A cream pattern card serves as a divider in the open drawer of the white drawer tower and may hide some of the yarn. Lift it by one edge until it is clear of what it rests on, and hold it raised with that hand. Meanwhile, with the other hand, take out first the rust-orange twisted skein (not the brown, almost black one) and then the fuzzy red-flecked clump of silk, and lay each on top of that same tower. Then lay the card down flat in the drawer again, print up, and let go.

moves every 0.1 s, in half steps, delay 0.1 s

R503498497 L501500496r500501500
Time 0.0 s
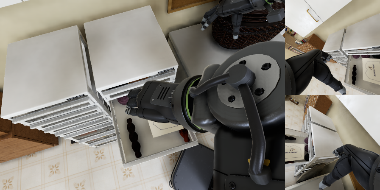C564 R546595350500600500412500547081t513490603i518589604m503590605r489590602l476588586e641541331 L497574280500600500588500452081t513510603i518411604m503411605r489410602l476412586e506531193

L501508498502504501500t500494501i500506501m500506500r500506500l500504502e503498497
L502524501505510504500t500489501i500511501m500512500r500512500l500509504e501500493
L502548507508518506500t500488501i500512501m500512500r500512500e490508490
L502576510512528510500t500488500i500511500m500512500r500512500l500505502e477520487
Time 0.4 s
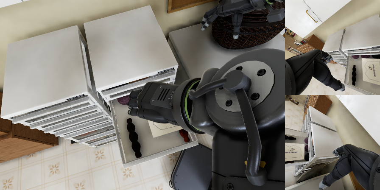C564 R546595350500600500412500547081t513490603i518589604m503590605r489590602l476588586e641541331 L497576281499600501587501450071t513502605i518420606m503419605r489419602l476418589e506531193

L503602515517538514500t500489500i500511500m500512500r500512500l501507502e463530488
L504622517521544515500t500493500i500506500m500507500r500507500l501509502e451540491
L504634517523550516500t500487499i500506499r500505500l500509502e441552496
L509642515523554516500t500499500i500502500m500502500l500505501e432566501
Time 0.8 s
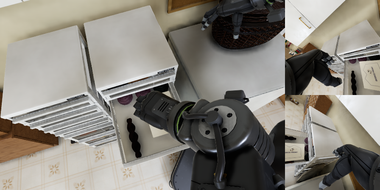C564 R546595350500600500412500547081t513490603i518589604m503590605r489590602l476588586e641541331 L496592284492599510575513435047t513491605i518431606m503431605r490431602l477428591e502535191

L512646510523556516500t500495500i500504500m500503500r500503500l500503500
L515646507523556516500t501480496i500512499m500509499
L516646503524556518500t499500500i500501500m500502500r500501500
L514646499526556516500t500505500e414658489
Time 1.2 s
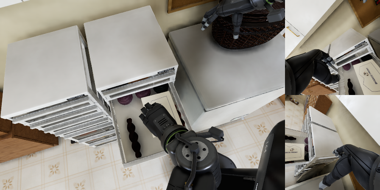C564 R546595350500600500412500547081t513490603i518589604m503590605r489590602l476588586e641541331 L497615287488596525551527418027t513477603i518439605m503436605r490434602l477432592e490547192

L514648496526554516500e425672477
L515648491526554516500e444680467
L515648489526554519500e463684454
Re498498499 L514648483526554519500e483684445
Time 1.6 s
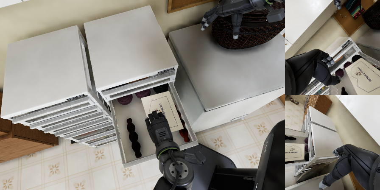C564 R546595350500600500412500547081t513490603i518589604m503590605r489590602l476588586e641541331 L499638288489591541522542412040t513487604i518434605m503434605r490434602l477432592e477572190

L514642480523550519500
L512632479520546517500
L509610479516538516500
L507586482511528512500
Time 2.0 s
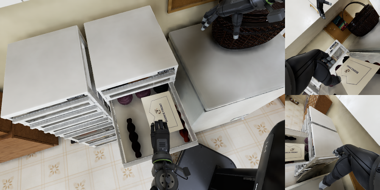C564 R546595350500600500412500547081t513490603i518589604m503590605r489590602l476588586e641541331 L501658287494584555493554416040t513487604i518434605m503434605r490434602l477432592e476599182

R501500498 L503558487506518508500
hold
hold
hold
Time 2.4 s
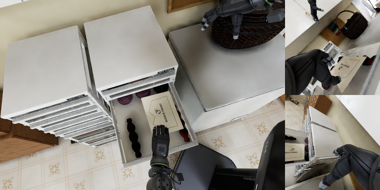C564 R546595350500600500412500547081t513490603i518589604m503590605r489590602l476588586e641541331 L502668285496581558482557419040t513487604i518434605m503434605r490434602l477432592e480614176

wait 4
L503498497
hold
hold
hold
L503512500
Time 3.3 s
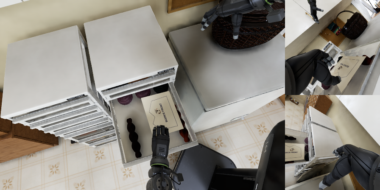C564 R546595350500600500412500547081t513490603i518589604m503590605r489590602l476588586e641541331 L502668285496581558482557420040t513487604i518434605m503434605r490434602l477432592e480614176

L503528503
L502550507501500498500e515548507
L500562510
L497564516
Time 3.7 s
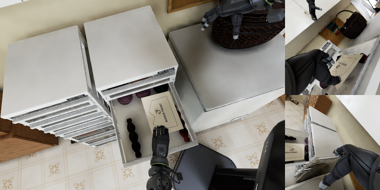C564 R546595350500600500412500547081t513490603i518589604m503590605r489590602l476588586e641541331 L502673286497581558482557420040t513487604i518434605m503434605r490434602l477432592e481618176

L497558523
L494542529
L493528528
L495516519
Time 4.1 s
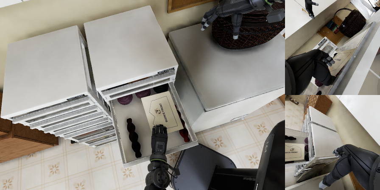C564 R546595350500600500412500547081t513490603i518589604m503590605r489590602l476588586e641541331 L501681290497581559482557420040t513487604i518434605m503434605r490434602l477432592e485628179

hold
L500502503
hold
hold
hold
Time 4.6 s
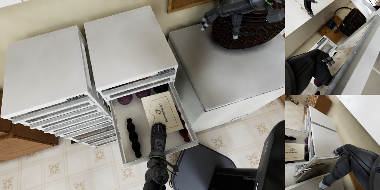C564 R546595350500600500412500547081t513490603i518589604m503590605r489590602l476588586e641541331 L500683292497581558483557420040t513487604i518434605m503434605r490434602l477432592e485630181

Lt500497500i500503500m500503500r500503500l500503500
Lt500495500i500505500m500505500r500505500l500505500
Li500505500m500505500r500505500l500505500
Lt500496500i500505500m500505500r500505500l500505500
Lt500497500i500505500m500505500r500505500l500505500
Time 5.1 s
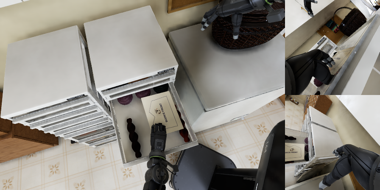C564 R546595350500600500412500547081t513490603i518589604m503590605r489590602l476588586e641541331 L500683292497581558483557420031t513483604i518439605m503439605r490439602l477437592e485630181

Lt500497500i500505500m500505500r500505500l500505500
Lt500497500i500505500m500505500r500505500l500505500
Lt500496500i500505500m500505500r500505500l500505500
Lt500496500i500505500m500505500r500505500l500505500
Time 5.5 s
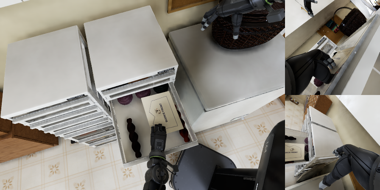C564 R546595350500600500412500547081t513490603i518589604m503590605r489590602l476588586e641541331 L500683292497581558483557420022t513479604i518445605m503445605r490445602l477443592e485630181

Lt500501500i500506500m500501500r500505500l500505500
Lt500499500i500501500m500501500r500506500l500506500
Lt500494499i500502499m500502499
Lt501488497i500503498m500503498
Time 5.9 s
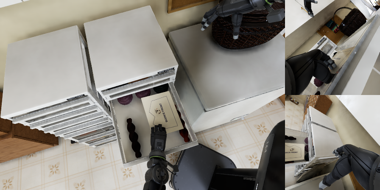C564 R546595350500600500412500547081t513490603i518589604m503590605r489590602l476588586e641541331 L500683292497581559483557420020t513480605i518449606m503447606r490451602l477450592e485630181

Lt501486496i500505498m500504498
Lt500489497r500502499
Li499507498m500504499r500503499l500501500
Lt500490498r500502499
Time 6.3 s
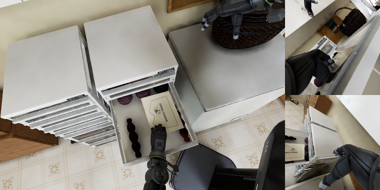C564 R546595350500600500412500547081t513490603i518589604m503590605r489590602l476588586e641541331 L501683292497581559482558420015t514475604i518448605m503448605r489452602l477451592e485630181

hold
hold
L499486502500500500500
L499470504500500497500
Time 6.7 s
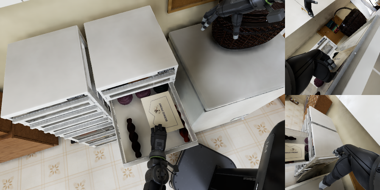C564 R546595350500600500412500547081t513490603i518589604m503590605r489590602l476588586e641541331 L501683292497581559482558420014t513475604i517449605m503448605r489453602l477452592e486630181

L500448510502500494500
L503432515504500493500t500492497m500504499l500501500
L502420523505500491500t500493498i500505499m500504499r500502499
L504416529505500491500t500496499m500502500l500502500
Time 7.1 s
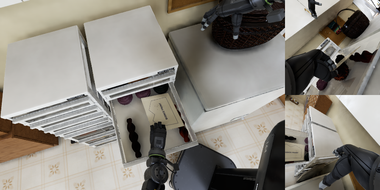C564 R546595350500600500412500547081t513490603i518589604m503590605r489590602l476588586e641541331 L500675294499580560484559421004t513468602i517453604m503452604r489454602l477453592e483626182

L506414536506502489500i500504499r500501500e471442536
L508414543508502491500t501496499i500504499m500501500l500502500e474446541
L509414552509502489500m500502500
L511414556509500489500i500504499
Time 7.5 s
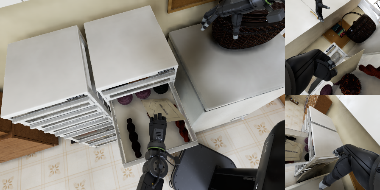C564 R546595350500600500412500547081t513490603i518589604m503590605r489590602l476588586e641541331 L501661300504578563487563423000t513467602i517455604m503453604r489455602l477455592e478616187

L510404547508500491500t500496499m500502500l500501500
L511390530506500492500i500504499l500501500
L502380501l500502500
L488380474t500496499i500505498m500501500
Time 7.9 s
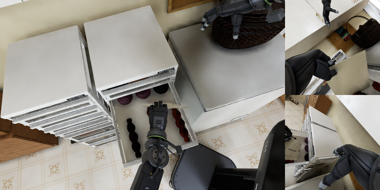C564 R546595350500600500412500547081t513490603i518589604m503590605r489590602l476588586e641541331 L503646307508575566490566426000t513466602i517455604m503455604r489455602l476456592e475608193

L454406449
L422436434t500495499
L398466426m500501500l501501500
L384484423
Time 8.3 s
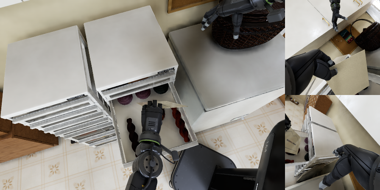C564 R546595350500600500412500547081t513490603i518589604m503590605r489590602l476588586e641541331 L495631300508574566491567426000t513466603i517456604m503456604r489455602l476457592e475596185

L379496424i500506498m501502499
L376500424l500501500e532554430
L379500424
L380500425t500494498
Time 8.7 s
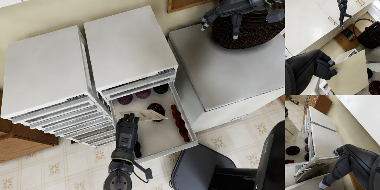C564 R546595350500600500412500547081t513490603i518589604m503590605r489590602l476588586e641541331 L476630288509574566490567426000t514466603i518456605m504456604r489455602l477457592e479603172

L389500430
L403498438
L423498452
L445498466
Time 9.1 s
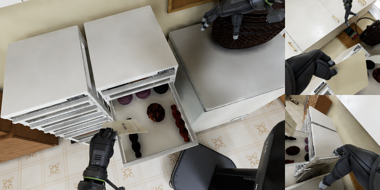C564 R546595350500600500412500547081t513490603i518589604m503590605r489590602l476588586e641541331 L458630278509574566491567426000t514466603i518456605m504456604r489455602l476458592e483607166

L470498480
hold
hold
hold
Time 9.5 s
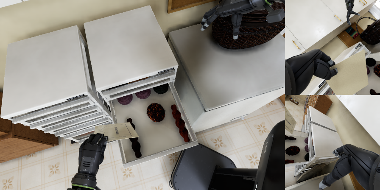C564 R546595350500600500412500547081t513490603i518589604m503590605r489590602l476588586e641541331 L453630274509574566491567426000t514466603i518456605m504456604r489455602l476458592e483607166

hold
Re502514517
Re506540543
Re508566569
Re504586583
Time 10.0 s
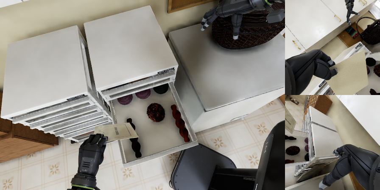C564 R546595350500600500412500547081t513490603i518589604m503590605r489590602l476588586e642543333 L453630274508574566491567426000t514466603i518456605m504456604r489455602l476458592e483607166

Re496596587
Re487602585
R504506501499502502500t500505501i500495501m500495500r500495500l500497502e482606578
R507520504492502504500t500510501i500490501m500489500r500489500l500492504e485608565 Li499505498l501501499
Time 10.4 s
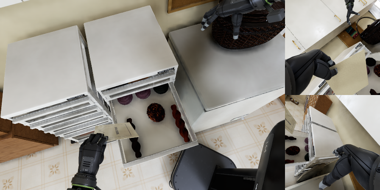C564 R546595350500600500412500547081t513490603i518589604m503590605r489590602l476588586e642558346 L453630275508574566491567426000t514466603i518456605m504456604r489455602l476458592e483607166

R511542506482502506500t500511501i500487501m500488500r500488500l500491504
R512572507471502507500t500512500i500488500m500488500r500488500l501491504
R510600503462502508500t500505500i500499500m500499500r500495500l501495502
R505620494457500508500t501520499i500491500m500495500r500495500l500495502
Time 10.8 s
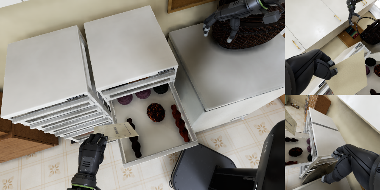C564 R547602351497599489413502548059t513503605i518574606m503575605r490575602l477578591e642574354 L453630275508574566491567426000t514466603i517456605m504456604r489455602l477458591e483607166

R495630478455496507500t500503500i500498500
R482630459461492504500t500514499i500492500m500494500
R469624443466486500500t499494500i500501500m500498500 Lt501495498i500506498l499500500
R458618429473480496500
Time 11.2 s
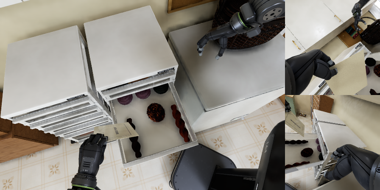C564 R545623347494594466411511544043t513515604i518569606m503571605r490572602l477574592e645576353 L453630274508574566491567426000t514466603i517456605m504456604r489455602l477458591e483607166

R450610420479474493500t500492500
R444602410485468490500
R441596405492466488500
R439590398499462486500
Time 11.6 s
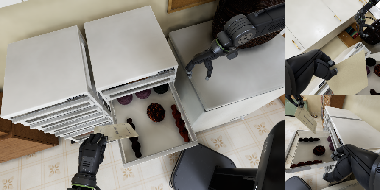C564 R538640334504589455406519529051t513507604i518571606m503571605r490572602l477574592e634590362 L453630275508574566491567426000t514466603i518456605m504457604r489455602l476458591e483607166

R437586397506458487500
R437584394513454485500e345634500
R440582396520450485500e341596491
R448580406528448484500e342560487
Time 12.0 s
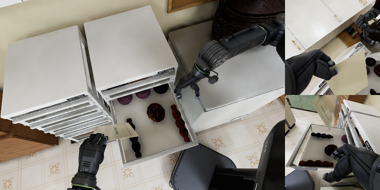C564 R528655318522589460404527508052t513507604i518571606m503571605r490572602l477574592e613615366 L453630275508574566491567426000t514466603i518456605m504457604r489455602l476458591e483607166

R458576419534448487500e351530483 Ll501501500
R468570432539450488500e363510481
R478562445540452489500e376494478
R484554456539456491500e388486475
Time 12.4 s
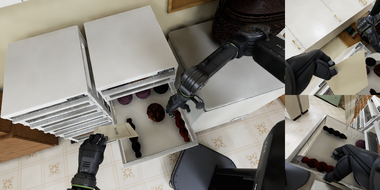C564 R522667306538591485408536486052t513507604i518571606m503571605r490572602l477574592e589622364 L453630274508574566491567426000t514466603i518456605m504457604r489455602l477459592e483607165

R487544466534462494500e407482478
R492534475527472496500e428484480
R496522483518482497500e452488486
R499512492e474494491
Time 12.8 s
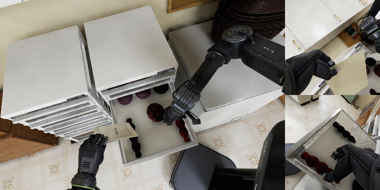C564 R519674302542590509413543475052t513507604i518571606m503571605r490572602l477574592e573620360 L453630274508574566491567426000t514466603i518456605m504457604r489455602l477459592e483607165

Re487494497
hold
hold
hold
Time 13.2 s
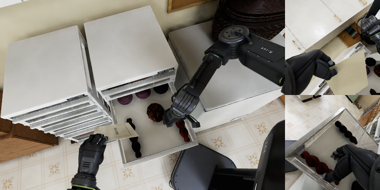C564 R519675301542590513414544474052t513507604i518571606m503571605r490572602l477574592e570619359 L453630274508574566491567426000t514466603i518456605m504457604r489455602l477459592e483607165

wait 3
R506498499
hold
hold
R503500500
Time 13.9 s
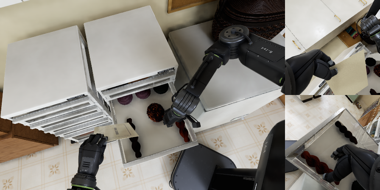C564 R519675301542590513414544474052t513507604i518571606m503571605r490572602l477574592e570619359 L453630274508574566491567426000t514466603i518456605m504457604r489455602l477459592e483607165

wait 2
R503510500
R506522499e500500500
R509538502499498502500e500498500
R510550503e497494500
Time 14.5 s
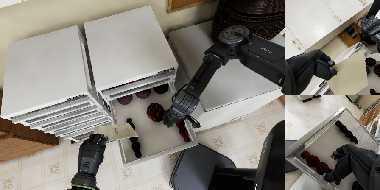C564 R520677301542590513414544474052t513507604i518571606m503571605r490572602l477574592e570619359 L453630274508574566491567426000t514466603i518456605m504457604r489455602l477459592e483607165

R510554503e494492501
R510552503e497502497
R510544503e500506497 Lt499495499m499501500
R509536502
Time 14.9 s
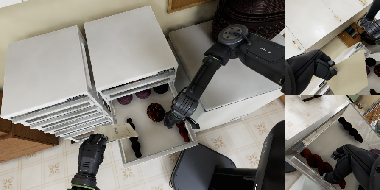C564 R521685301542590513414544473052t513507604i518571606m503571605r490572602l477574592e569618359 L453630274508574566491567426000t514466603i518456605m504457604r489455602l477459592e483607165

R507522501
Lt500494498i500506498l500501500
hold
hold
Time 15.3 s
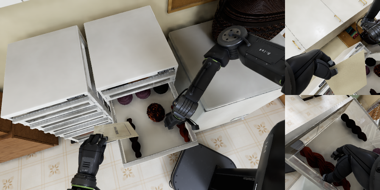C564 R522689301542590513414544473054t512505604i518571606m503571605r490572602l477574592e570620359 L453630274508574566491567426000t514467603i518456605m503457604r489455602l477459592e483607165

Rt500503501 Lm500502500
Rt500504501
Rt500502501i500499500m500497500r500497500l500499500
Rt501500500i500493500m500492500r500492500l500494500
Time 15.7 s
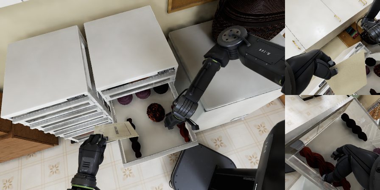C564 R522690301542590513414544473054t512505605i518571606m503571605r490572602l477574592e570620359 L453630274508574566491567426000t514467603i518456605m503457605r489455602l476459592e483607166

R503502500t500498500i500489500m500488500r500488500l500491499
Ri500489500m500488500r500488500
R503504500i500488500m500489500r500489500l500497498
Rt500504500i500499499m500502499r500497500l500496499
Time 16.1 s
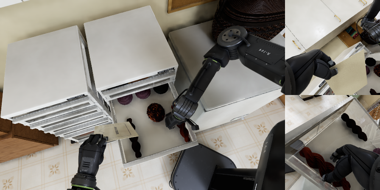C564 R521690301542590513414544473044t512504605i518561606m503560605r490561602l477563593e570620359 L453630274508574566491567426000t514467603i518456605m503457605r489455602l476459592e483607165

R504504501t501508500i500501499m500504499
R504504501
Rt501510500i500497500m500499500r500498500l500495500
R502506501r500497500l500496500
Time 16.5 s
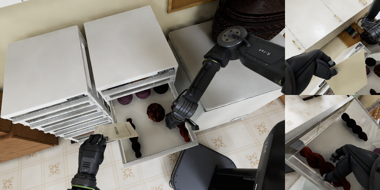C564 R522690301542590513414544473041t512507605i518559605m503561605r490557602l477560592e570620359 L453630274508574566491567426000t514467603i518456605m503457605r489455602l476459592e483607165

hold
Rm500499500
R503502500
R503502500
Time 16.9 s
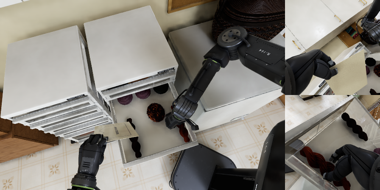C564 R521690302542590513414544473036t513509605i518555605m503559605r490555602l477556592e570620359 L453630274508574566491567426000t514467603i518456605m503457605r489455602l476459592e483607166

hold
hold
R503504500
R504504501 Lt500493498i499507498m501502499
R504506501
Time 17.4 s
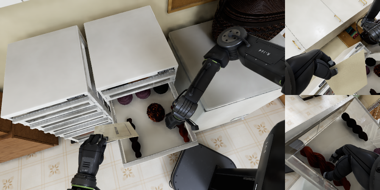C564 R521691302542590513414544473034t513510605i518555605m503558605r490554602l477556592e570620359 L453630274508574566491567426000t514467603i518456605m503457605r489455602l476459592e483607166

R506506499
R507508501 Lt500492497m500503498
R507508501
R506508502t501507499i500499499m500499500
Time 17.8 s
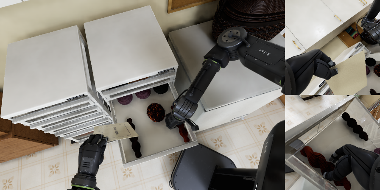C564 R522691302542590513414544473034t512510605i518556605m503558605r490555602l477556592e570621359 L453630274508574566491567426000t514467604i518457606m503458604r489455602l476459592e483607166

R506508502t501508499i500498499r500499499
Rt501513499i500494499m500495500r500498499l500497500
Rl500496500
R504506501r500499500
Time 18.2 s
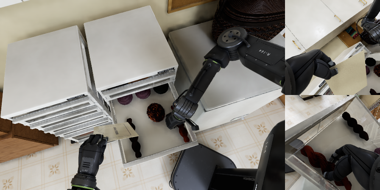C564 R522691302542590513414544473032t513511604i518555605m503556605r490554602l477554592e570621359 L453630274508574566491567426000t514467604i518457606m503458604r489455602l477459592e483607166

Rt501513499
Rm500498499r500499500
hold
R504502501
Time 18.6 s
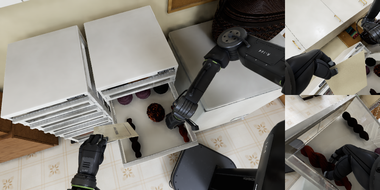C564 R522692302542590513414544473029t513512604i518554605m503554605r489554602l477552592e570621358 L453630274508574566491567426000t514467604i518457606m503458604r489455602l477459592e483607166

R502490501i499495498
R499474502r500498500
R495450503t501510498
R492430504499502502500t500512498i500491498m500494499l500497500e490456510
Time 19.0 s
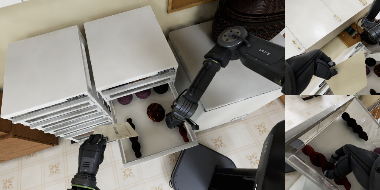C564 R522690302542590513414544473027t513515605i517554605m503554605r489553602l477552592e570620359 L453630274508574566491567426000t514467604i518457606m503458604r489455602l477459592e483607166

R488412505502506501500i500490498r500498499l500496500e481430513
R486404507502508501500e477408515
R483394512502514504500e483398514
R482386516502522507500e491392514
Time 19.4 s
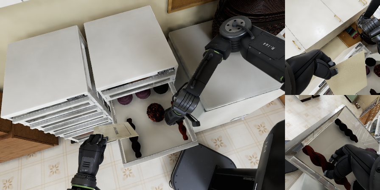C564 R519676303541590512413543476026t513514604i517553605m503553605r489552602l477548592e568611361 L453630274508574566491567426000t514467604i518457606m503458604r489455602l477459592e483607165

R481376520502532510500e500382510 Le499504504
R482370524503538513500e506372502
R481364526503544515500e515362497 L503498500i499507497m500502499
R480362528503548515500e522368492
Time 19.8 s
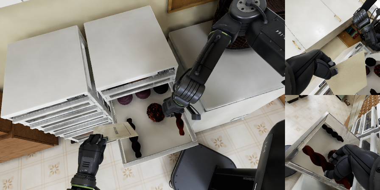C564 R516657306537593506408538492025t512515604i517552605m503552605r489552601l477548592e568593363 L453630274508574566491567426000t514467604i518457606m503458604r489455602l477459592e483608165

R476364535503550515500e530378489
R473368545504550517500e534390484
R466382563504550517500e538408485
R460398581504550517500e538422485
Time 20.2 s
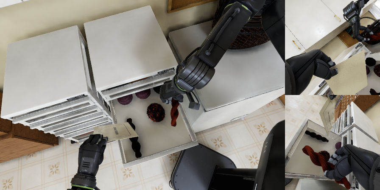C564 R511636312529596499406529518025t512515604i517552605m503552605r489552601l477548592e572573362 L453630274508574566491567426000t514467604i518457605m503458604r489455602l477459592e483608165

R453424598503548515500e532450490
R447446612504544514500e525474498
R445470620504538514500
R444488625505534512500
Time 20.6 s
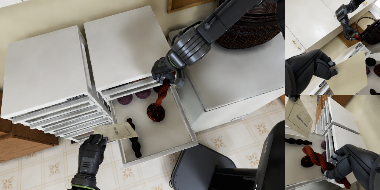C564 R503624327521598494412521542025t512515604i517552605m503552605r489552601l477548592e578563360 L453630274508574566491567426000t514467604i518457605m503458604r489455602l477459592e483608166

R444500628504530511500
R445504630504530511500
R444506628504528511500
R447512625505528509500
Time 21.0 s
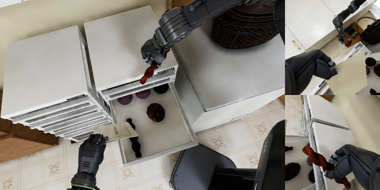C564 R493623347514599492419516557025t512515604i517552605m503552605r489552601l477548592e579566361 L453630274508574566491567426000t514467604i518457605m503458604r489455602l477459592e483608166

R455524608505524509500
R463536589505518507500
R476544563
R487546541503506503500
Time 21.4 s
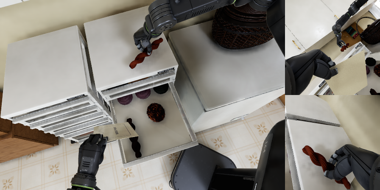C564 R485627363509599492427512567025t512515604i517552605m503552605r489552601l477548592e575570362 L453630274508574566491567426000t514467604i518457605m503458604r489455602l477459592e483608165

R494544526
R497536516
R499524507
Rt500512498i500493499m500497500l500498500
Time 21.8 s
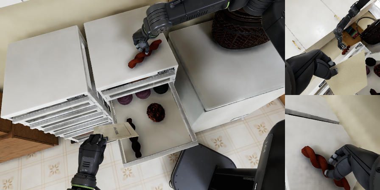C564 R484633368508599492428511568022t512516604i517550605m503551604r489551601l477548592e573574362 L453630274508574566491567426000t514467604i518457605m503458604r489455602l477459592e483608165

R502512501
hold
hold
hold
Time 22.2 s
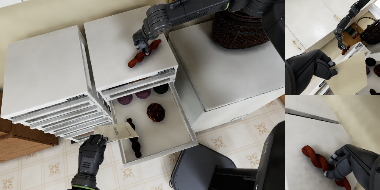C564 R484633368507599493428511569025t512514605i518551606m503551606r489551601l477546592e572575362 L453630274508574566491567426000t514467604i518457605m503458604r489455602l477459592e483608166

hold
Rt501511499i500495498m500498499 Lt499492497i499507497l501501500
R502506501t500503500i500499500m500499500
Rt500499500i500501500m500501500r500501500l500501500
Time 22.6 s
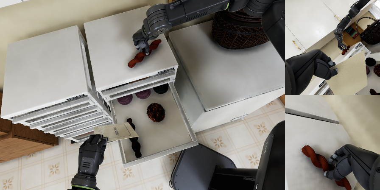C564 R484634368507599493428511569025t512513605i518551606m503551605r489551601l477546592e572575362 L453630274508574566491567426000t514467604i518457605m503458604r489455602l477460592e483608166

R503504500t500499500i500502500m500502500r500502500l500502500
R503502500t500499500i500503500m500503500r500503500l500503500
Rt500499500i500503500m500503500r500503500l500503500
R504498498t500496500i500508500m500508500r500508500l500508500
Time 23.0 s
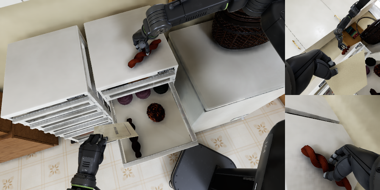C564 R483634369508599493428511569031t512510605i518553606m503553605r489554601l477548592e572575362 L453630274508574566491567426000t514467604i518457605m503458604r489455602l477460592e483608166

Rt501492499i500515499m500515500r500512501l500515501
Rt501488499i500519499m500519500r500514501l498523501
Rt501492500r500514501l500520499
Rt500498500r500510500l501512498
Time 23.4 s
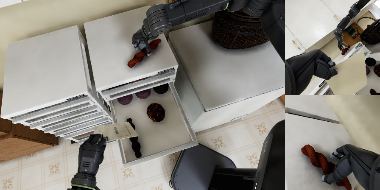C564 R484634368508599493428511568057t513501604i518570605m503570606r489567602l475569593e573575362 L453630274508574566491567426000t514467604i518457605m503458604r489455602l477460592e483608165

Rt500503500
R501496498t499500500i500505500m500505500r500506500l500506498
R501482498t500493500i500510500m500510500r500510500l499511496
R501466496500498500500t500488499i500511500m500515500r500512500l499513494
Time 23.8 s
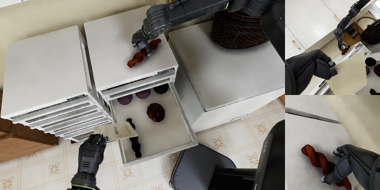C564 R483634368508599493428511568064t512500604i518577605m503576606r489577603l477576591e573575362 L453630274508574566491567426000t514467604i518457605m503458604r489455602l477460592e483608165

R503442484500496503500i500508500e501474493
R505426468500494503500i500505499r500507500
R516436433502490504500
R527458401503486505500
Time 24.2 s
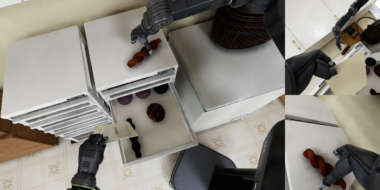C564 R483625366507600493426510567081t512490603i518587605m503590606r489589603l476586587e574571362 L453630274508574566491567426000t514467604i518457605m503458604r489455602l477460592e483608165

R536480377505482507500
R541492365504480508500e515478497
R543500359504478508500e507480495
R543510359504476508500e496482492
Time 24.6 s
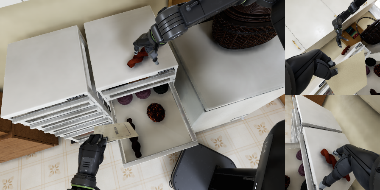C564 R488621347503600496420505560081t512489603i518585605m503590606r489591603l476586587e577567361 L453630274508574566491567426000t514467604i518457605m503458604r489455602l477460592e483608165

R541530365504474508500e485494493
R538554376504474508500e474506494
R532582395502472510500e466528498 Li499508497l499500500
R525608417502472510500e460544501
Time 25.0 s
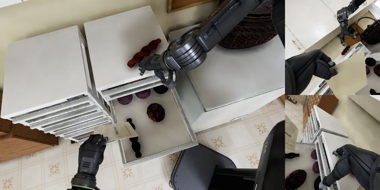C564 R494627326499600500413499549081t512489603i518585605m503590605r489591603l476586587e576565360 L453630274508574566491567426000t514467604i518457605m503458604r489455602l477460592e483608166

R517626444502474510500e461566507
R512636466502476510500e462576505
R509640479504478508500
R506640487504478508500
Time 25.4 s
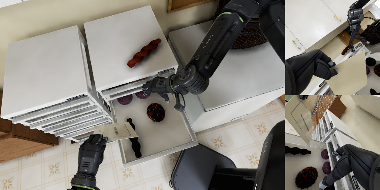C564 R496646318493600501407493536081t512489603i518585605m503590605r489591603l476586587e570574361 L453630274508574566491567426000t514467604i518457605m503458604r489455602l476460592e483608166

R506632489504480508500 Ll501501500
R505618491504482508500e480582502
R505592494
R505566497502492504500
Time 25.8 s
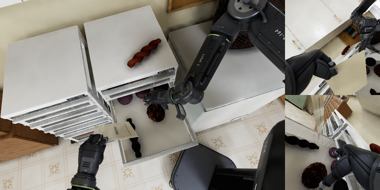C564 R496666316490599502404489525081t512489603i518585605m503590605r489591603l476586587e566588361 L453630274508574566491567426000t514467604i518457605m503458604r489455602l476460592e483608165

R504540498500494503500
R503520500
hold
hold
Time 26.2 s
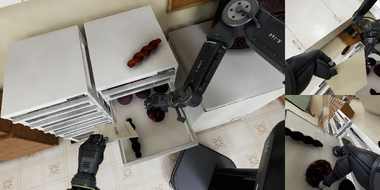C564 R497673315488599502403488522081t512489603i518585605m503590605r489591603l476586587e564594361 L453630274508574566491567426000t514467604i518457605m503458604r489455602l477460592e483607166

hold
hold
R503510500
R503524500
R502542501500502500500
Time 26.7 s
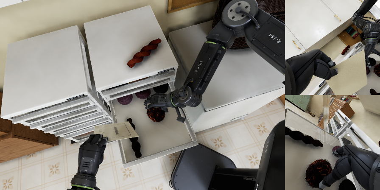C564 R496674316488599502403488522081t512489603i518585605m503590605r489591603l476586587e565594361 L453630274508574566491567426000t514467604i518457605m503458604r489455602l477460592e483607166

R500554500
R500560500
R500556500e499556492
R502548501502500501500
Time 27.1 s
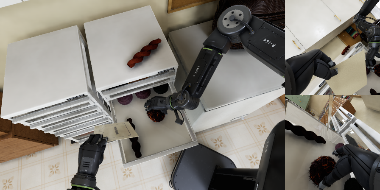C564 R496683316488599503403488523081t512489603i518585605m503590605r489591603l476586587e563600360 L453630274508574566491567426000t514467604i518457605m503458604r489455602l477460592e483607166

R502536501 Lm501501500l501501499
R503524500
hold
hold
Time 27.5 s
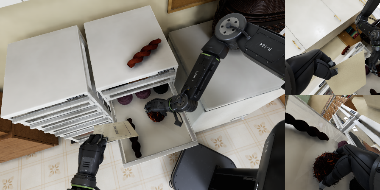C564 R496688316488599503403488523081t512489603i518585605m503590605r489591603l476586587e564606359 L453630274508574566491567426000t514467604i518457605m504458605r489455602l477461592e483607166

hold
hold
Rt500503501i500499500m500497500r500497500l500497501
R502500501t500508501i500494500m500491500r500491500l500493503
Rt500511501i500491500m500488500r500488499l500489505
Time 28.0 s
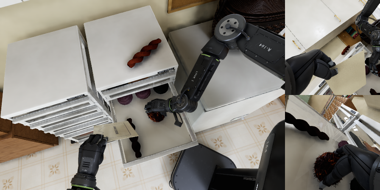C564 R496689316488599503403487523081t513491604i518583606m503588605r489589603l477584588e564607359 L453630274508574566491567426000t514467604i518457605m504458605r489455602l477460592e483607166

R502502501t500512500i500493499m500489500r500490499l500488503
R503502500t500502501i500505500m500497500r500501500l500495501
R503502500t499507502i500501501m500501500r500499500l500504498
R503502500t499511502i500497501m501500500r501498500
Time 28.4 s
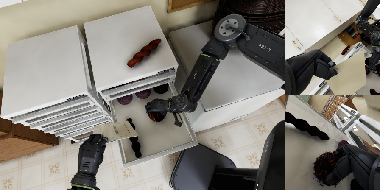C564 R496689316488599503403487523075t513495604i518583606m503581605r489582602l477572592e564607359 L453630274508574566491567426000t514467604i518457605m504458605r489455602l477460592e483607166

R503504500t499515502i500492501m501498500r500498500
Ri500495500m500497500r500497500l500502500
Ri500496500m500497500
Ri500496500 Lt500491498m500502499
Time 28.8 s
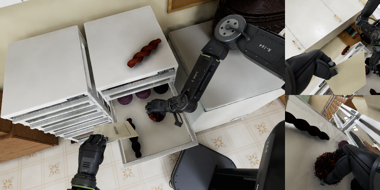C564 R496689316488599503403487523071t512497605i518581607m503581605r489581602l477579590e564608359 L453630274508574566491567426000t514467604i518457605m504458605r489455602l477460592e483607166

Rt500512501i500496500r500497501
R502502501
hold
R502500501
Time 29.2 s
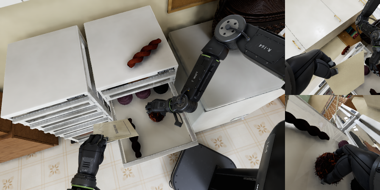C564 R496689316488599503403487523068t512499605i518579607m503580605r489580602l477578591e564608359 L453630274508574566491567426000t514467604i518457605m504458605r489455602l477461591e483607166

R502486501
R503466500
R503436500
R503410497498500499500e507438514
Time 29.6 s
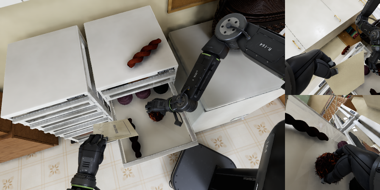C564 R496687316488599503403487523066t512500605i518578607m503579605r489579603l477578591e564607360 L453630274508574566491567426000t514467604i518457605m504458605r489455602l477461591e483607166

R498388496e507426511
R491376495e504416508
R478368492t501508501i500499499r500498500e499408502
R468364489i500499499 Lt501491496l500499500
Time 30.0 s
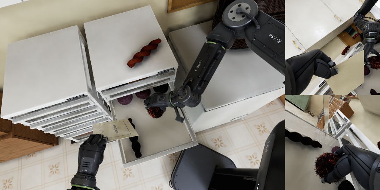C564 R495670315488599503403488523065t512501605i518578607m503579605r489579603l477578591e566596362 L453630274508574566491567426000t514467604i518457605m504458605r489455602l477461591e483607166

R459362487i500499499
R455360486500500497500i500499499r500498500e487410481
R451360491i500499499e488412477
R444362498i500499499e489418475
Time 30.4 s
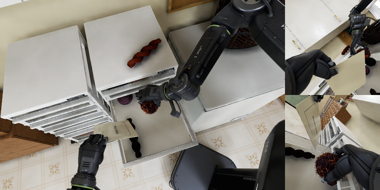C564 R488648314489599503403489523064t513502606i518578607m503578605r489578602l477578591e565582360 L453630274508574566491567426000t514467604i519457605m504458605r489455602l477459592e483607166

R433372515i500499499r500498500e490428474
R424388536i500499499
R415412562i500499499r500498500
R410438584i500500499
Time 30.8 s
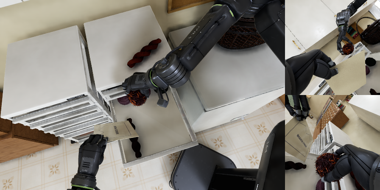C564 R477629316490599502403490523063t513502606i517577607m503578605r489577602l477578591e563570356 L453630274508574566491567426000t514467604i519457605m504458605r489455602l477459592e483607166

R409464601i500500499r500498500
R410486613t500507500i500500499e465522486
R412500617500500500500i500500499e457532483
R415508616i500500499e451538478
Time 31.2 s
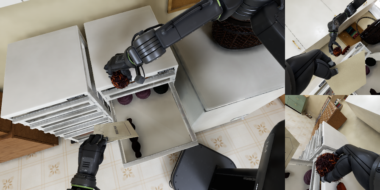C564 R462623332491600502403491523063t513503606i517577607m503578605r489577602l477578591e560570354 L453630274508574566491567426000t514467604i519457605m504458605r489455602l477459592e483607166

R426522605i500499499r500498500e449546477
R442534590i500499499
R463546568i500499499r500497500
R479548548t499507500i500500499
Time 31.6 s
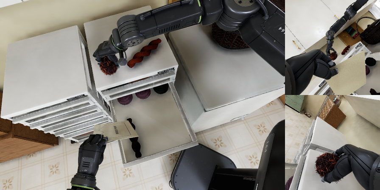C564 R450626347491600501403491523062t513503605i517576608m503578605r489576602l477578591e552576351 L453630274508574566491567426000t514467604i519457605m504458605r489455602l477459592e483607166

R490546531i501500499r500498500
R498540519i501500499
R500526510i500500499m500499500l500499500
R503514505t500507500i500500499
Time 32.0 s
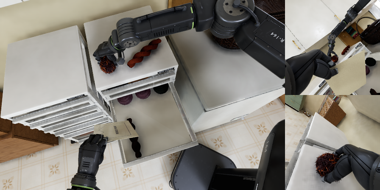C564 R447633353491600502403491523062t512503605i518576608m503578605r489576602l477578591e550582350 L453630274508574566491567426000t514467604i519457605m504458605r489455602l477459592e483607165

Ri500500499
Rt500508500i500499499r501497500
Ri500499499m500499500
Ri500499499l500499501
R503502500t500505500i500502499r500498500
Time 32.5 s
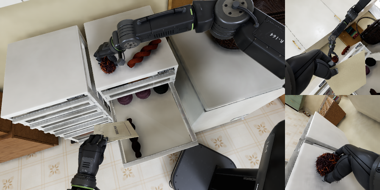C564 R447634353490599502403490523060t512504605i517576608m503577605r490576602l477577591e549583350 L453630274508574566491567426000t514467604i519457605m504458605r489455602l477459592e483607166

R503500500t500502500i500501500r500499500l500499500
Rt500499500m500501500r500501500l500501499
R503498500t500498500i500502500m500502500r500502500l500502499
R503496500t500498500m500503500r500503500l500505498
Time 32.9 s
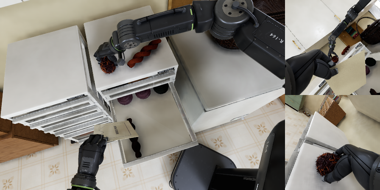C564 R447634353490600502403490523061t512503605i517576608m503577605r490576602l477575592e549583350 L453630274508574566491567426000t514467604i519457605m504458605r489455602l477459592e483607166

Rt500497500m500504500r500503500l499506498
R504494498t500492500i500503500m500508500r500507500l500506497
Rt500489498i500508498m500510500r500511500l500509496
Ri500509498
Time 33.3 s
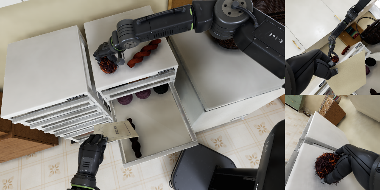C564 R447634353490600502403490523069t512499605i517578607m503582605r489580602l477579590e549583350 L453630274508574566491567426000t514467604i519457605m504458605r489455602l477459592e483607166

Ri500508498r500506500l499506497
R504498501i500505499l499504498
hold
Ri500502499
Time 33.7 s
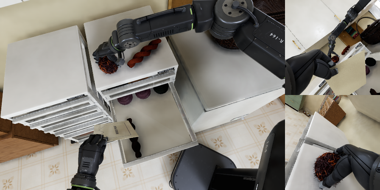C564 R447634353490600502403490523081t512490603i518587605m503590605r489590602l477586587e549583350 L453630274508574566491567426000t514467604i519457605m504458605r489455602l477459592e483607165

hold
hold
R504498498
hold
hold
R506498499
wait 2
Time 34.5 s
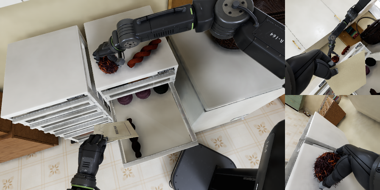C564 R447633353490600502403490523081t512490603i517585605m503590605r489590602l476588586e550583350 L453630274508574566491567426000t514467604i519457605m504458605r489455602l477459592e483607165

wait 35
Lt500492497m500503498
hold
hold
hold
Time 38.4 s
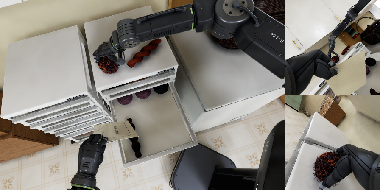C564 R448633353490600502403490523081t512490603i518587605m503590605r489590602l476588586e550583350 L453630274508574566491567426000t514467604i518458605m504459604r489455602l477459592e483607165

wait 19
Lt500491497m500502499
hold
hold
hold
hold
hold
hold
R504482498
R504464498
R509434492
R520418482502500501500
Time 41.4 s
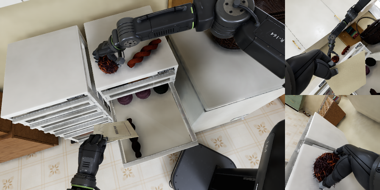C564 R448631353490600502403490523081t512490603i518587605m503590605r489590602l476588586e550582350 L453630274508574566491567426000t514467604i518458605m503458604r489455602l477459592e483607165

R544424456
R571444432
R592466410
R601480402e563460524
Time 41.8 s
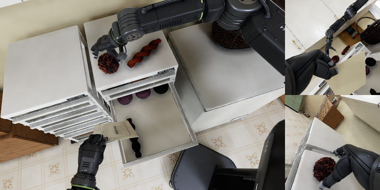C564 R452620348490599503403489523081t512490603i518587605m503590605r489590602l476588586e555575353 L453630274508574566491567426000t514467604i518458605m503458604r489455602l477459592e483607165

R599488405e556466517
R590494413e545472511
R571496432
R552498449
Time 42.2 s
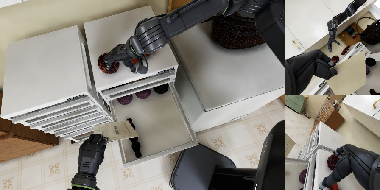C564 R467617333489599503403488523081t512490603i518588605m503590605r489590602l476588586e565569356 L453630274508574566491567426000t514467604i518458605m503458604r489455602l477459592e483608165

R533498470498500499500
hold
hold
hold
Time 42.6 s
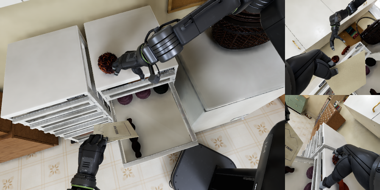C564 R474617327489599503403489523081t512490603i518587605m503590605r489590602l476588586e567567357 L453630274508574566491567426000t514467604i518458605m503458604r489455602l477459592e483608165

hold
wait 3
L515498510500500497500
L529498521499498494500
L551498539500496490500
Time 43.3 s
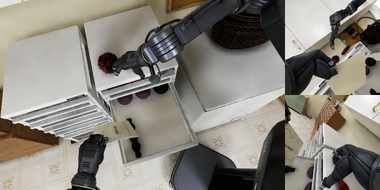C564 R474617326490599503403489523081t512490603i518588605m503590605r489590602l476588586e567567357 L453630274509574566491567426000t514467604i518458605m503458604r489455602l477459592e483608166

L571498556500494487500
L591498569500494482500
L603498579499492479500
L611498586501492477500
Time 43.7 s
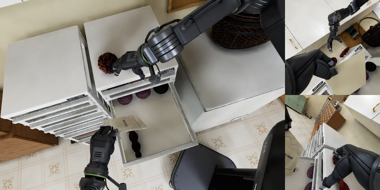C564 R474617326490599503403489523081t512490603i518588605m503590605r489590602l476588586e567567357 L462630282512574567497567426000t514467604i518458605m503458604r489455602l477459592e482607168

L614498588501492477500
L611508586499492479500
L602522581501494480500
L582544567500494484500
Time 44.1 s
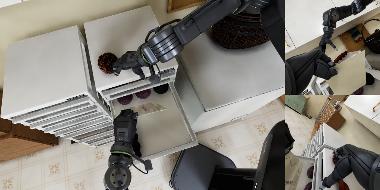C564 R474617327490599503403489523081t512490603i518587605m503590605r489590602l476588586e567567357 L479631296518572567509567426000t514467604i518458605m503458604r489455602l477459592e477604177

L559564551500496487500
L536576535
L518582522
L507584516
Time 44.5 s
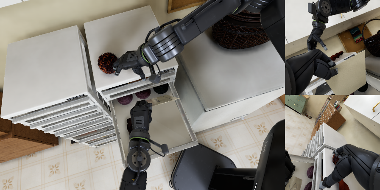C564 R474617327490599503403489523081t512490603i518588605m503590605r489590602l476588586e567567357 L490639306522570568516566426000t514467604i518458605m503458604r489455602l477459592e476609187

L502582510
L503580500500502503500
L504576485499504504500
L510566469499508507500
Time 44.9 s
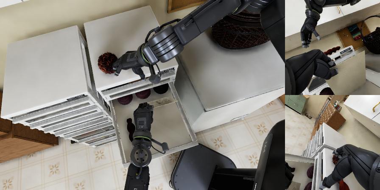C564 R474617327490599503403489523081t512490603i518587605m503590605r489590602l476588586e567567357 L491652308523570568516566426000t514467604i518458605m503458604r489455602l477459592e479622189

L514558455497512510500
L518554447495514512500
L519554446497514513500
L519556448496514515500e533538463
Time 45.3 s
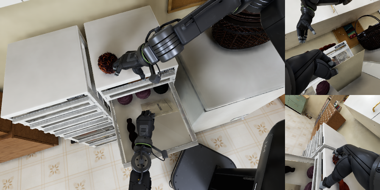C564 R474617327490599502403489523081t512490603i518588605m503590605r489590602l476588586e567567357 L492663303523572565509565425000t514468604i518458605m503458604r489455602l477459592e484631184

L517558451496514515500e534536468
L516562456494512516500e532532474
L515562460494512516500
L512556466496510515500t500489496m500502499
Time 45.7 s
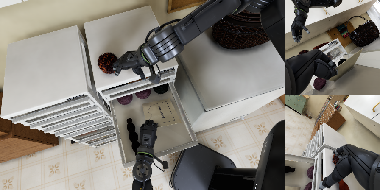C564 R474617327490599502403489523081t512490603i518587605m503590605r489590602l476588586e567567357 L495672295522575562498564423000t514468604i518458605m503458604r489455602l477459592e490636179

L509544474495508512500
L507530482496504507500
hold
hold
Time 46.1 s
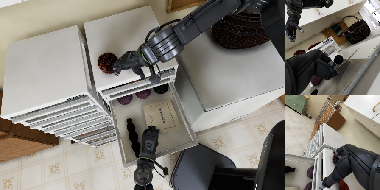C564 R474617327490599503403489523081t512490603i518587605m503590605r489590602l476588586e567567357 L496680290519578560490562422000t514470605i518458605m503457605r489455602l477459592e493640176

hold
hold
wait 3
Lt500499500i500498501m500497500r501497500l499498500
Ll498496501
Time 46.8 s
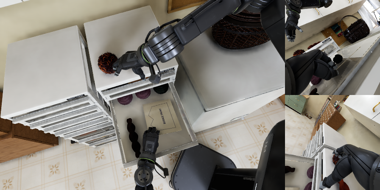C564 R474617327490599503403489523081t512490603i518587605m503590605r489590602l476588586e567567357 L496681290519578560490562422001t514471605i518458605m503457605r489455602l477459592e494640176

Li500494502m500497501r500495502
Li500494501m500495502r501495502l498496501
Li500494501m500495502r501495502l498495501
Li500495501m500495502r501495501
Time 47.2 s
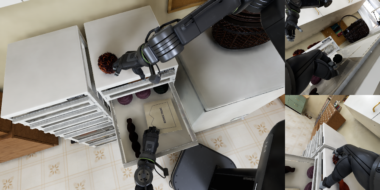C564 R474617327490599503403489523081t512490603i518587605m503590605r489590602l476588586e567567357 L496681290519578559490561422006t514471605i518452607m503452606r490449603l475455593e493640176

Lm500495502r500495501l498495501
Li500495501m500494502r500495501l499495501
Li501494501m500494502r500494501l499495501
Li501494501m500494502r500494501l499495500
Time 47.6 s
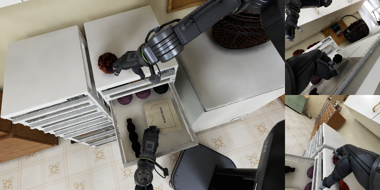C564 R474617327490599503403489523081t512490603i518587605m503590605r489590602l476588586e567567357 L496681290519578559490561422011t514470605i518447608m503445608r491443605l473448594e493640176

Li501494500m499494501r499494501l499495500
Li501494500m499494501r499494501l499495500
Li501494500m499494501r499494501l499495500
Li501495500m500494501r500494500l499495500
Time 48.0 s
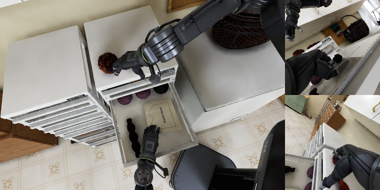C564 R474617327490599503403489523081t512490603i518588605m503590605r489590602l476588586e567567357 L496681290519578559490561422017t514470605i519443609m502438610r490435606l471442594e493639176

Lm500494501r500494500l500495500
Li500495500m500494500r500494500l500495500
L503502500497498503500m500494500r500494500l500495499
L503506500495496506500m500494500r500494500l500495499
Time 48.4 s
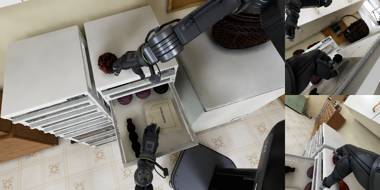C564 R474617327490599503403489523081t512490603i518587605m503590605r489590602l476588586e567567357 L496681290519578559490561422022t514470605i520441609m502430611r490428606l471436594e493639176

L506510499492490509500m500494500r500494499l500495499
L507514498489488514500i501495500m500494500r500494499l500495499
L508516499486486514500m499494500r500494499l500495499
L508518499481488513500i500496500m500494500r499494499l501495499
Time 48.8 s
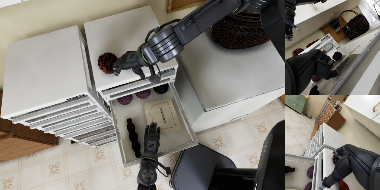C564 R474617327490599503403489523081t512490603i518587605m503590605r489590602l476588586e567567357 L497683290512582556491557418026t514470605i520440609m502423611r490420605l471430593e490636177

L505520497478492511500i500496500m500494499r499494499l501495499
L503522497475496508500i500495500m500494499r499494499l501495498
L499522494472498506500m500494499r500494498l501495498
L500522497471498504500i501495500m500494499r500494498l501495498
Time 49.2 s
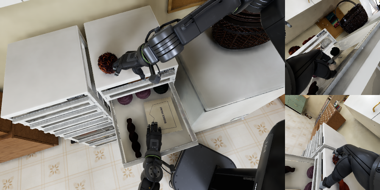C564 R474617327490599503403489523081t512490603i518588605m503590605r489590602l476588586e567567357 L497686290505588547492547412031t514470605i519437609m502415610r489413604l472424591e481624184

L500520497472500506500i501495500m500494499r500494498l501495498
L501518498473500504500i501495500m500494499r500494498l501495498
L501514498476500504500i500494500m499495499r500494498l501495498
L501514498476500504500i500494499m499496498r500495498l502496498
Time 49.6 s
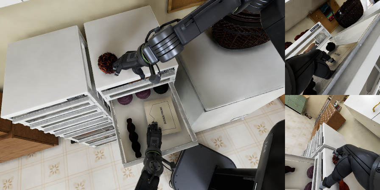C564 R474617327490599503403489523081t512490603i518587605m503590605r489590602l476588586e567567357 L497690289503594534491534406038t514470605i520432609m502408609r489405602l473417588e476612195

L501512498477500502500i500494499r499496498
L501512498477500502500m500497498l501498499
L504508495480500502500m500495498r499497498l500498499
L505506494482500503500m500495498r500497498
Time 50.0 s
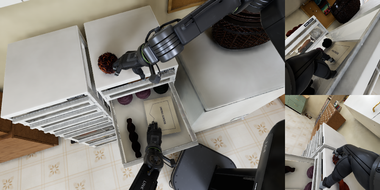C564 R474617327490599503403489523081t512490603i518588605m503590605r489590602l476588586e567567357 L497692289502597522491522403041t514470605i520429608m501404607r488401599l475414587e474604205

L506504489483500502500i499497500m501495498r500497498l500498499
L505502488483500502500m502496498r500496498
L505502488483500502500i498497500m502496498r500496498l500498499
L505502488485500503500i499497500m502496498r500497498l499498499
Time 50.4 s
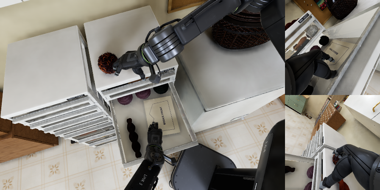C564 R474617327490599503403489523081t512490603i518587605m503590605r489590602l476588586e567567357 L498693287501599513491513401045t514470605i519427608m502398605r488396597l475412586e474598212

L505502488485500503500m501496498r500498498
L505502488486500501500i500498500m500496498r500498498l499498499
L505500491489500501500i500497499m500496498
Lm500497498l500498499
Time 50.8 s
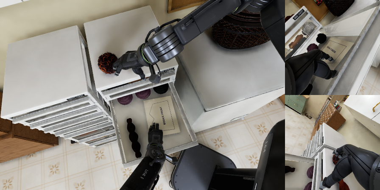C564 R474617327490599503403489523081t512490603i518587605m503590605r489590602l476588586e567567357 L498694285500600505491505401049t514470605i518424608m503393602r488393595l474410584e475593218

Lm500497498
Lm500498498l500498499
Li500497500
hold
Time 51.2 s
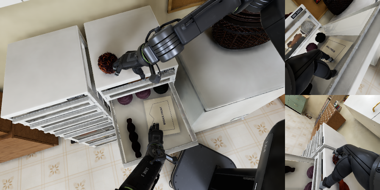C564 R474617327490599503403489523081t512490603i518588605m503590605r489590602l476588586e567567357 L498694285500600503491503400049t514470605i518426608m503390600r488393594l474408583e476591220

Ll499499499
Li500497499l499498499
Li500497499l499498498
Li500495499l499498498
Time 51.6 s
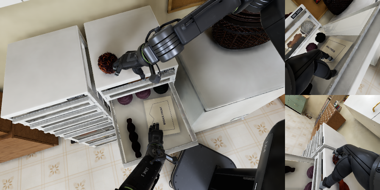C564 R474617327490599502403489523081t512490603i518587605m503590605r489590602l476588586e567567357 L498694285500600503491503400051t514470605i518422607m503390599r488393594l473406582e476591220

Li500494499
Li500494498l500498499
Li500498499
Li500498499
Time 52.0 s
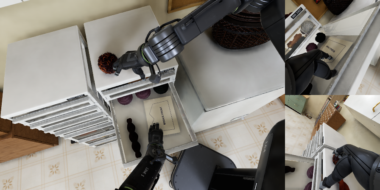C564 R474617327490599503403489523081t512490603i518587605m503590605r489590602l476588586e567567357 L498694285500600503491503400054t514470605i518416606m503390599r488393594l473406582e476591220

Ll499499499
Li500497499l499498498
hold
hold
hold
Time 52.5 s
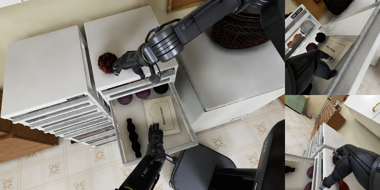C564 R474617327490599503403489523081t512490603i518587605m503590605r489590602l476588586e567567357 L498694285500600503491503400053t514470605i518418606m503390599r488393594l472404579e476591220

Ll500500501
hold
hold
Ll500499499
Ll500498499
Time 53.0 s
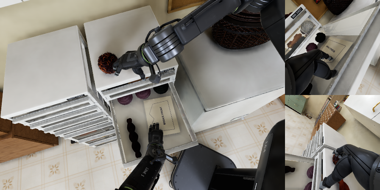C564 R474617327490599503403489523081t512490603i518587605m503590605r489590602l476588586e567567357 L498694285500600503491503400054t514470605i518418606m503390599r488393594l472405581e476591220

hold
hold
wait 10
L501496498t500503501i500499500m500505503r500504503l500503502
L501484498t499526500i500506500m500532507r502528508l504518511
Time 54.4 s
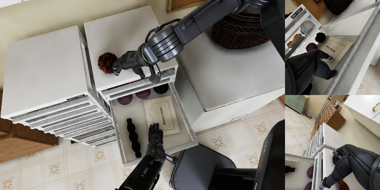C564 R474617327490599503403489523081t512490603i518587605m503590605r489590602l476588586e567567357 L498694285500600503491503400054t514470605i518417606m503390599r488393594l472403579e476591220

L501464498t499527499i500505499r502525507l504516510
L501436498t499521499m500523503r501520504l503512507
L503412497i500502499m500509499r500510501
L503390497503500500500m500504499r500506500l501504502
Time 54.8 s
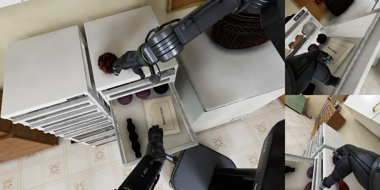C564 R474617327490599502403489523081t512490603i518587605m503590605r489590602l476588586e567567357 L498689285500600503491503400060t513494605i518423606m503420606r489418602l476419589e476587220

L503378497506500499500l501503501
L503368497510500498500
L503362497514500499500
L503368497517500498500
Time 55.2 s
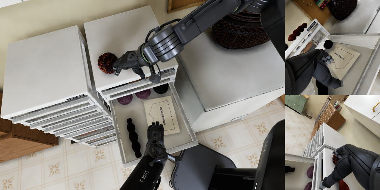C564 R474617327490599502403489523081t512490603i518587605m503590605r489590602l476588586e567567357 L498671285500600506491506401060t513497605i518424605m503424605r489424602l477423591e478571215

L501380496517500498500
L503404497515500497500
L503430497
L503458497507502498500
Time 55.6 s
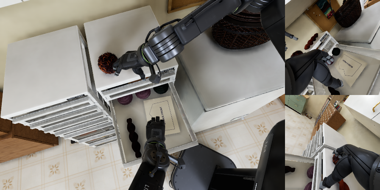C564 R474617327490599502403489523081t512490603i518587605m503590605r489590602l476588586e567567357 L498652285501599515491515401060t513497605i518424605m503424605r489424602l477423591e482559205

hold
hold
L501496498500500500500
hold
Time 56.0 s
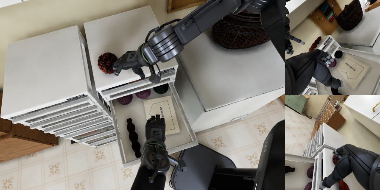C564 R474617327490599502403489523081t512490603i518587605m503590605r489590602l476588586e567567357 L499647285502598518491518402060t513497605i518424605m503424605r489424602l477423591e483557201

hold
hold
L503500500
hold
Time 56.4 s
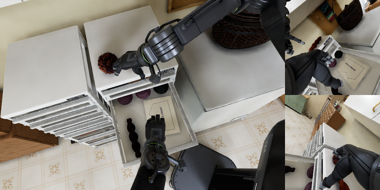C564 R474617327490599503403489523081t512490603i518587605m503590605r489590602l476588586e567567357 L498646285501598517491517402060t513497605i518424605m503424605r489424602l477423591e483557201

hold
hold
hold
hold
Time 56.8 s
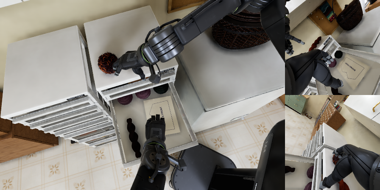C564 R474617327490599503403489523081t512490603i518587605m503590605r489590602l476588586e567567357 L499646285501598517491517402060t513497605i518424605m503424605r489424602l477423591e483557201

hold
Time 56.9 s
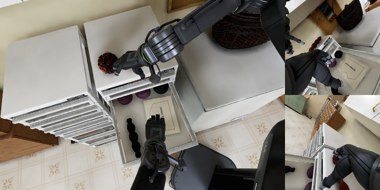C564 R474617327490599503403489523081t512490603i518587605m503590605r489590602l476588586e567567357 L499646285501598517491517402060t513497605i518424605m503424605r489424602l477423591e483557201

hold
hold
hold
hold
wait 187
done
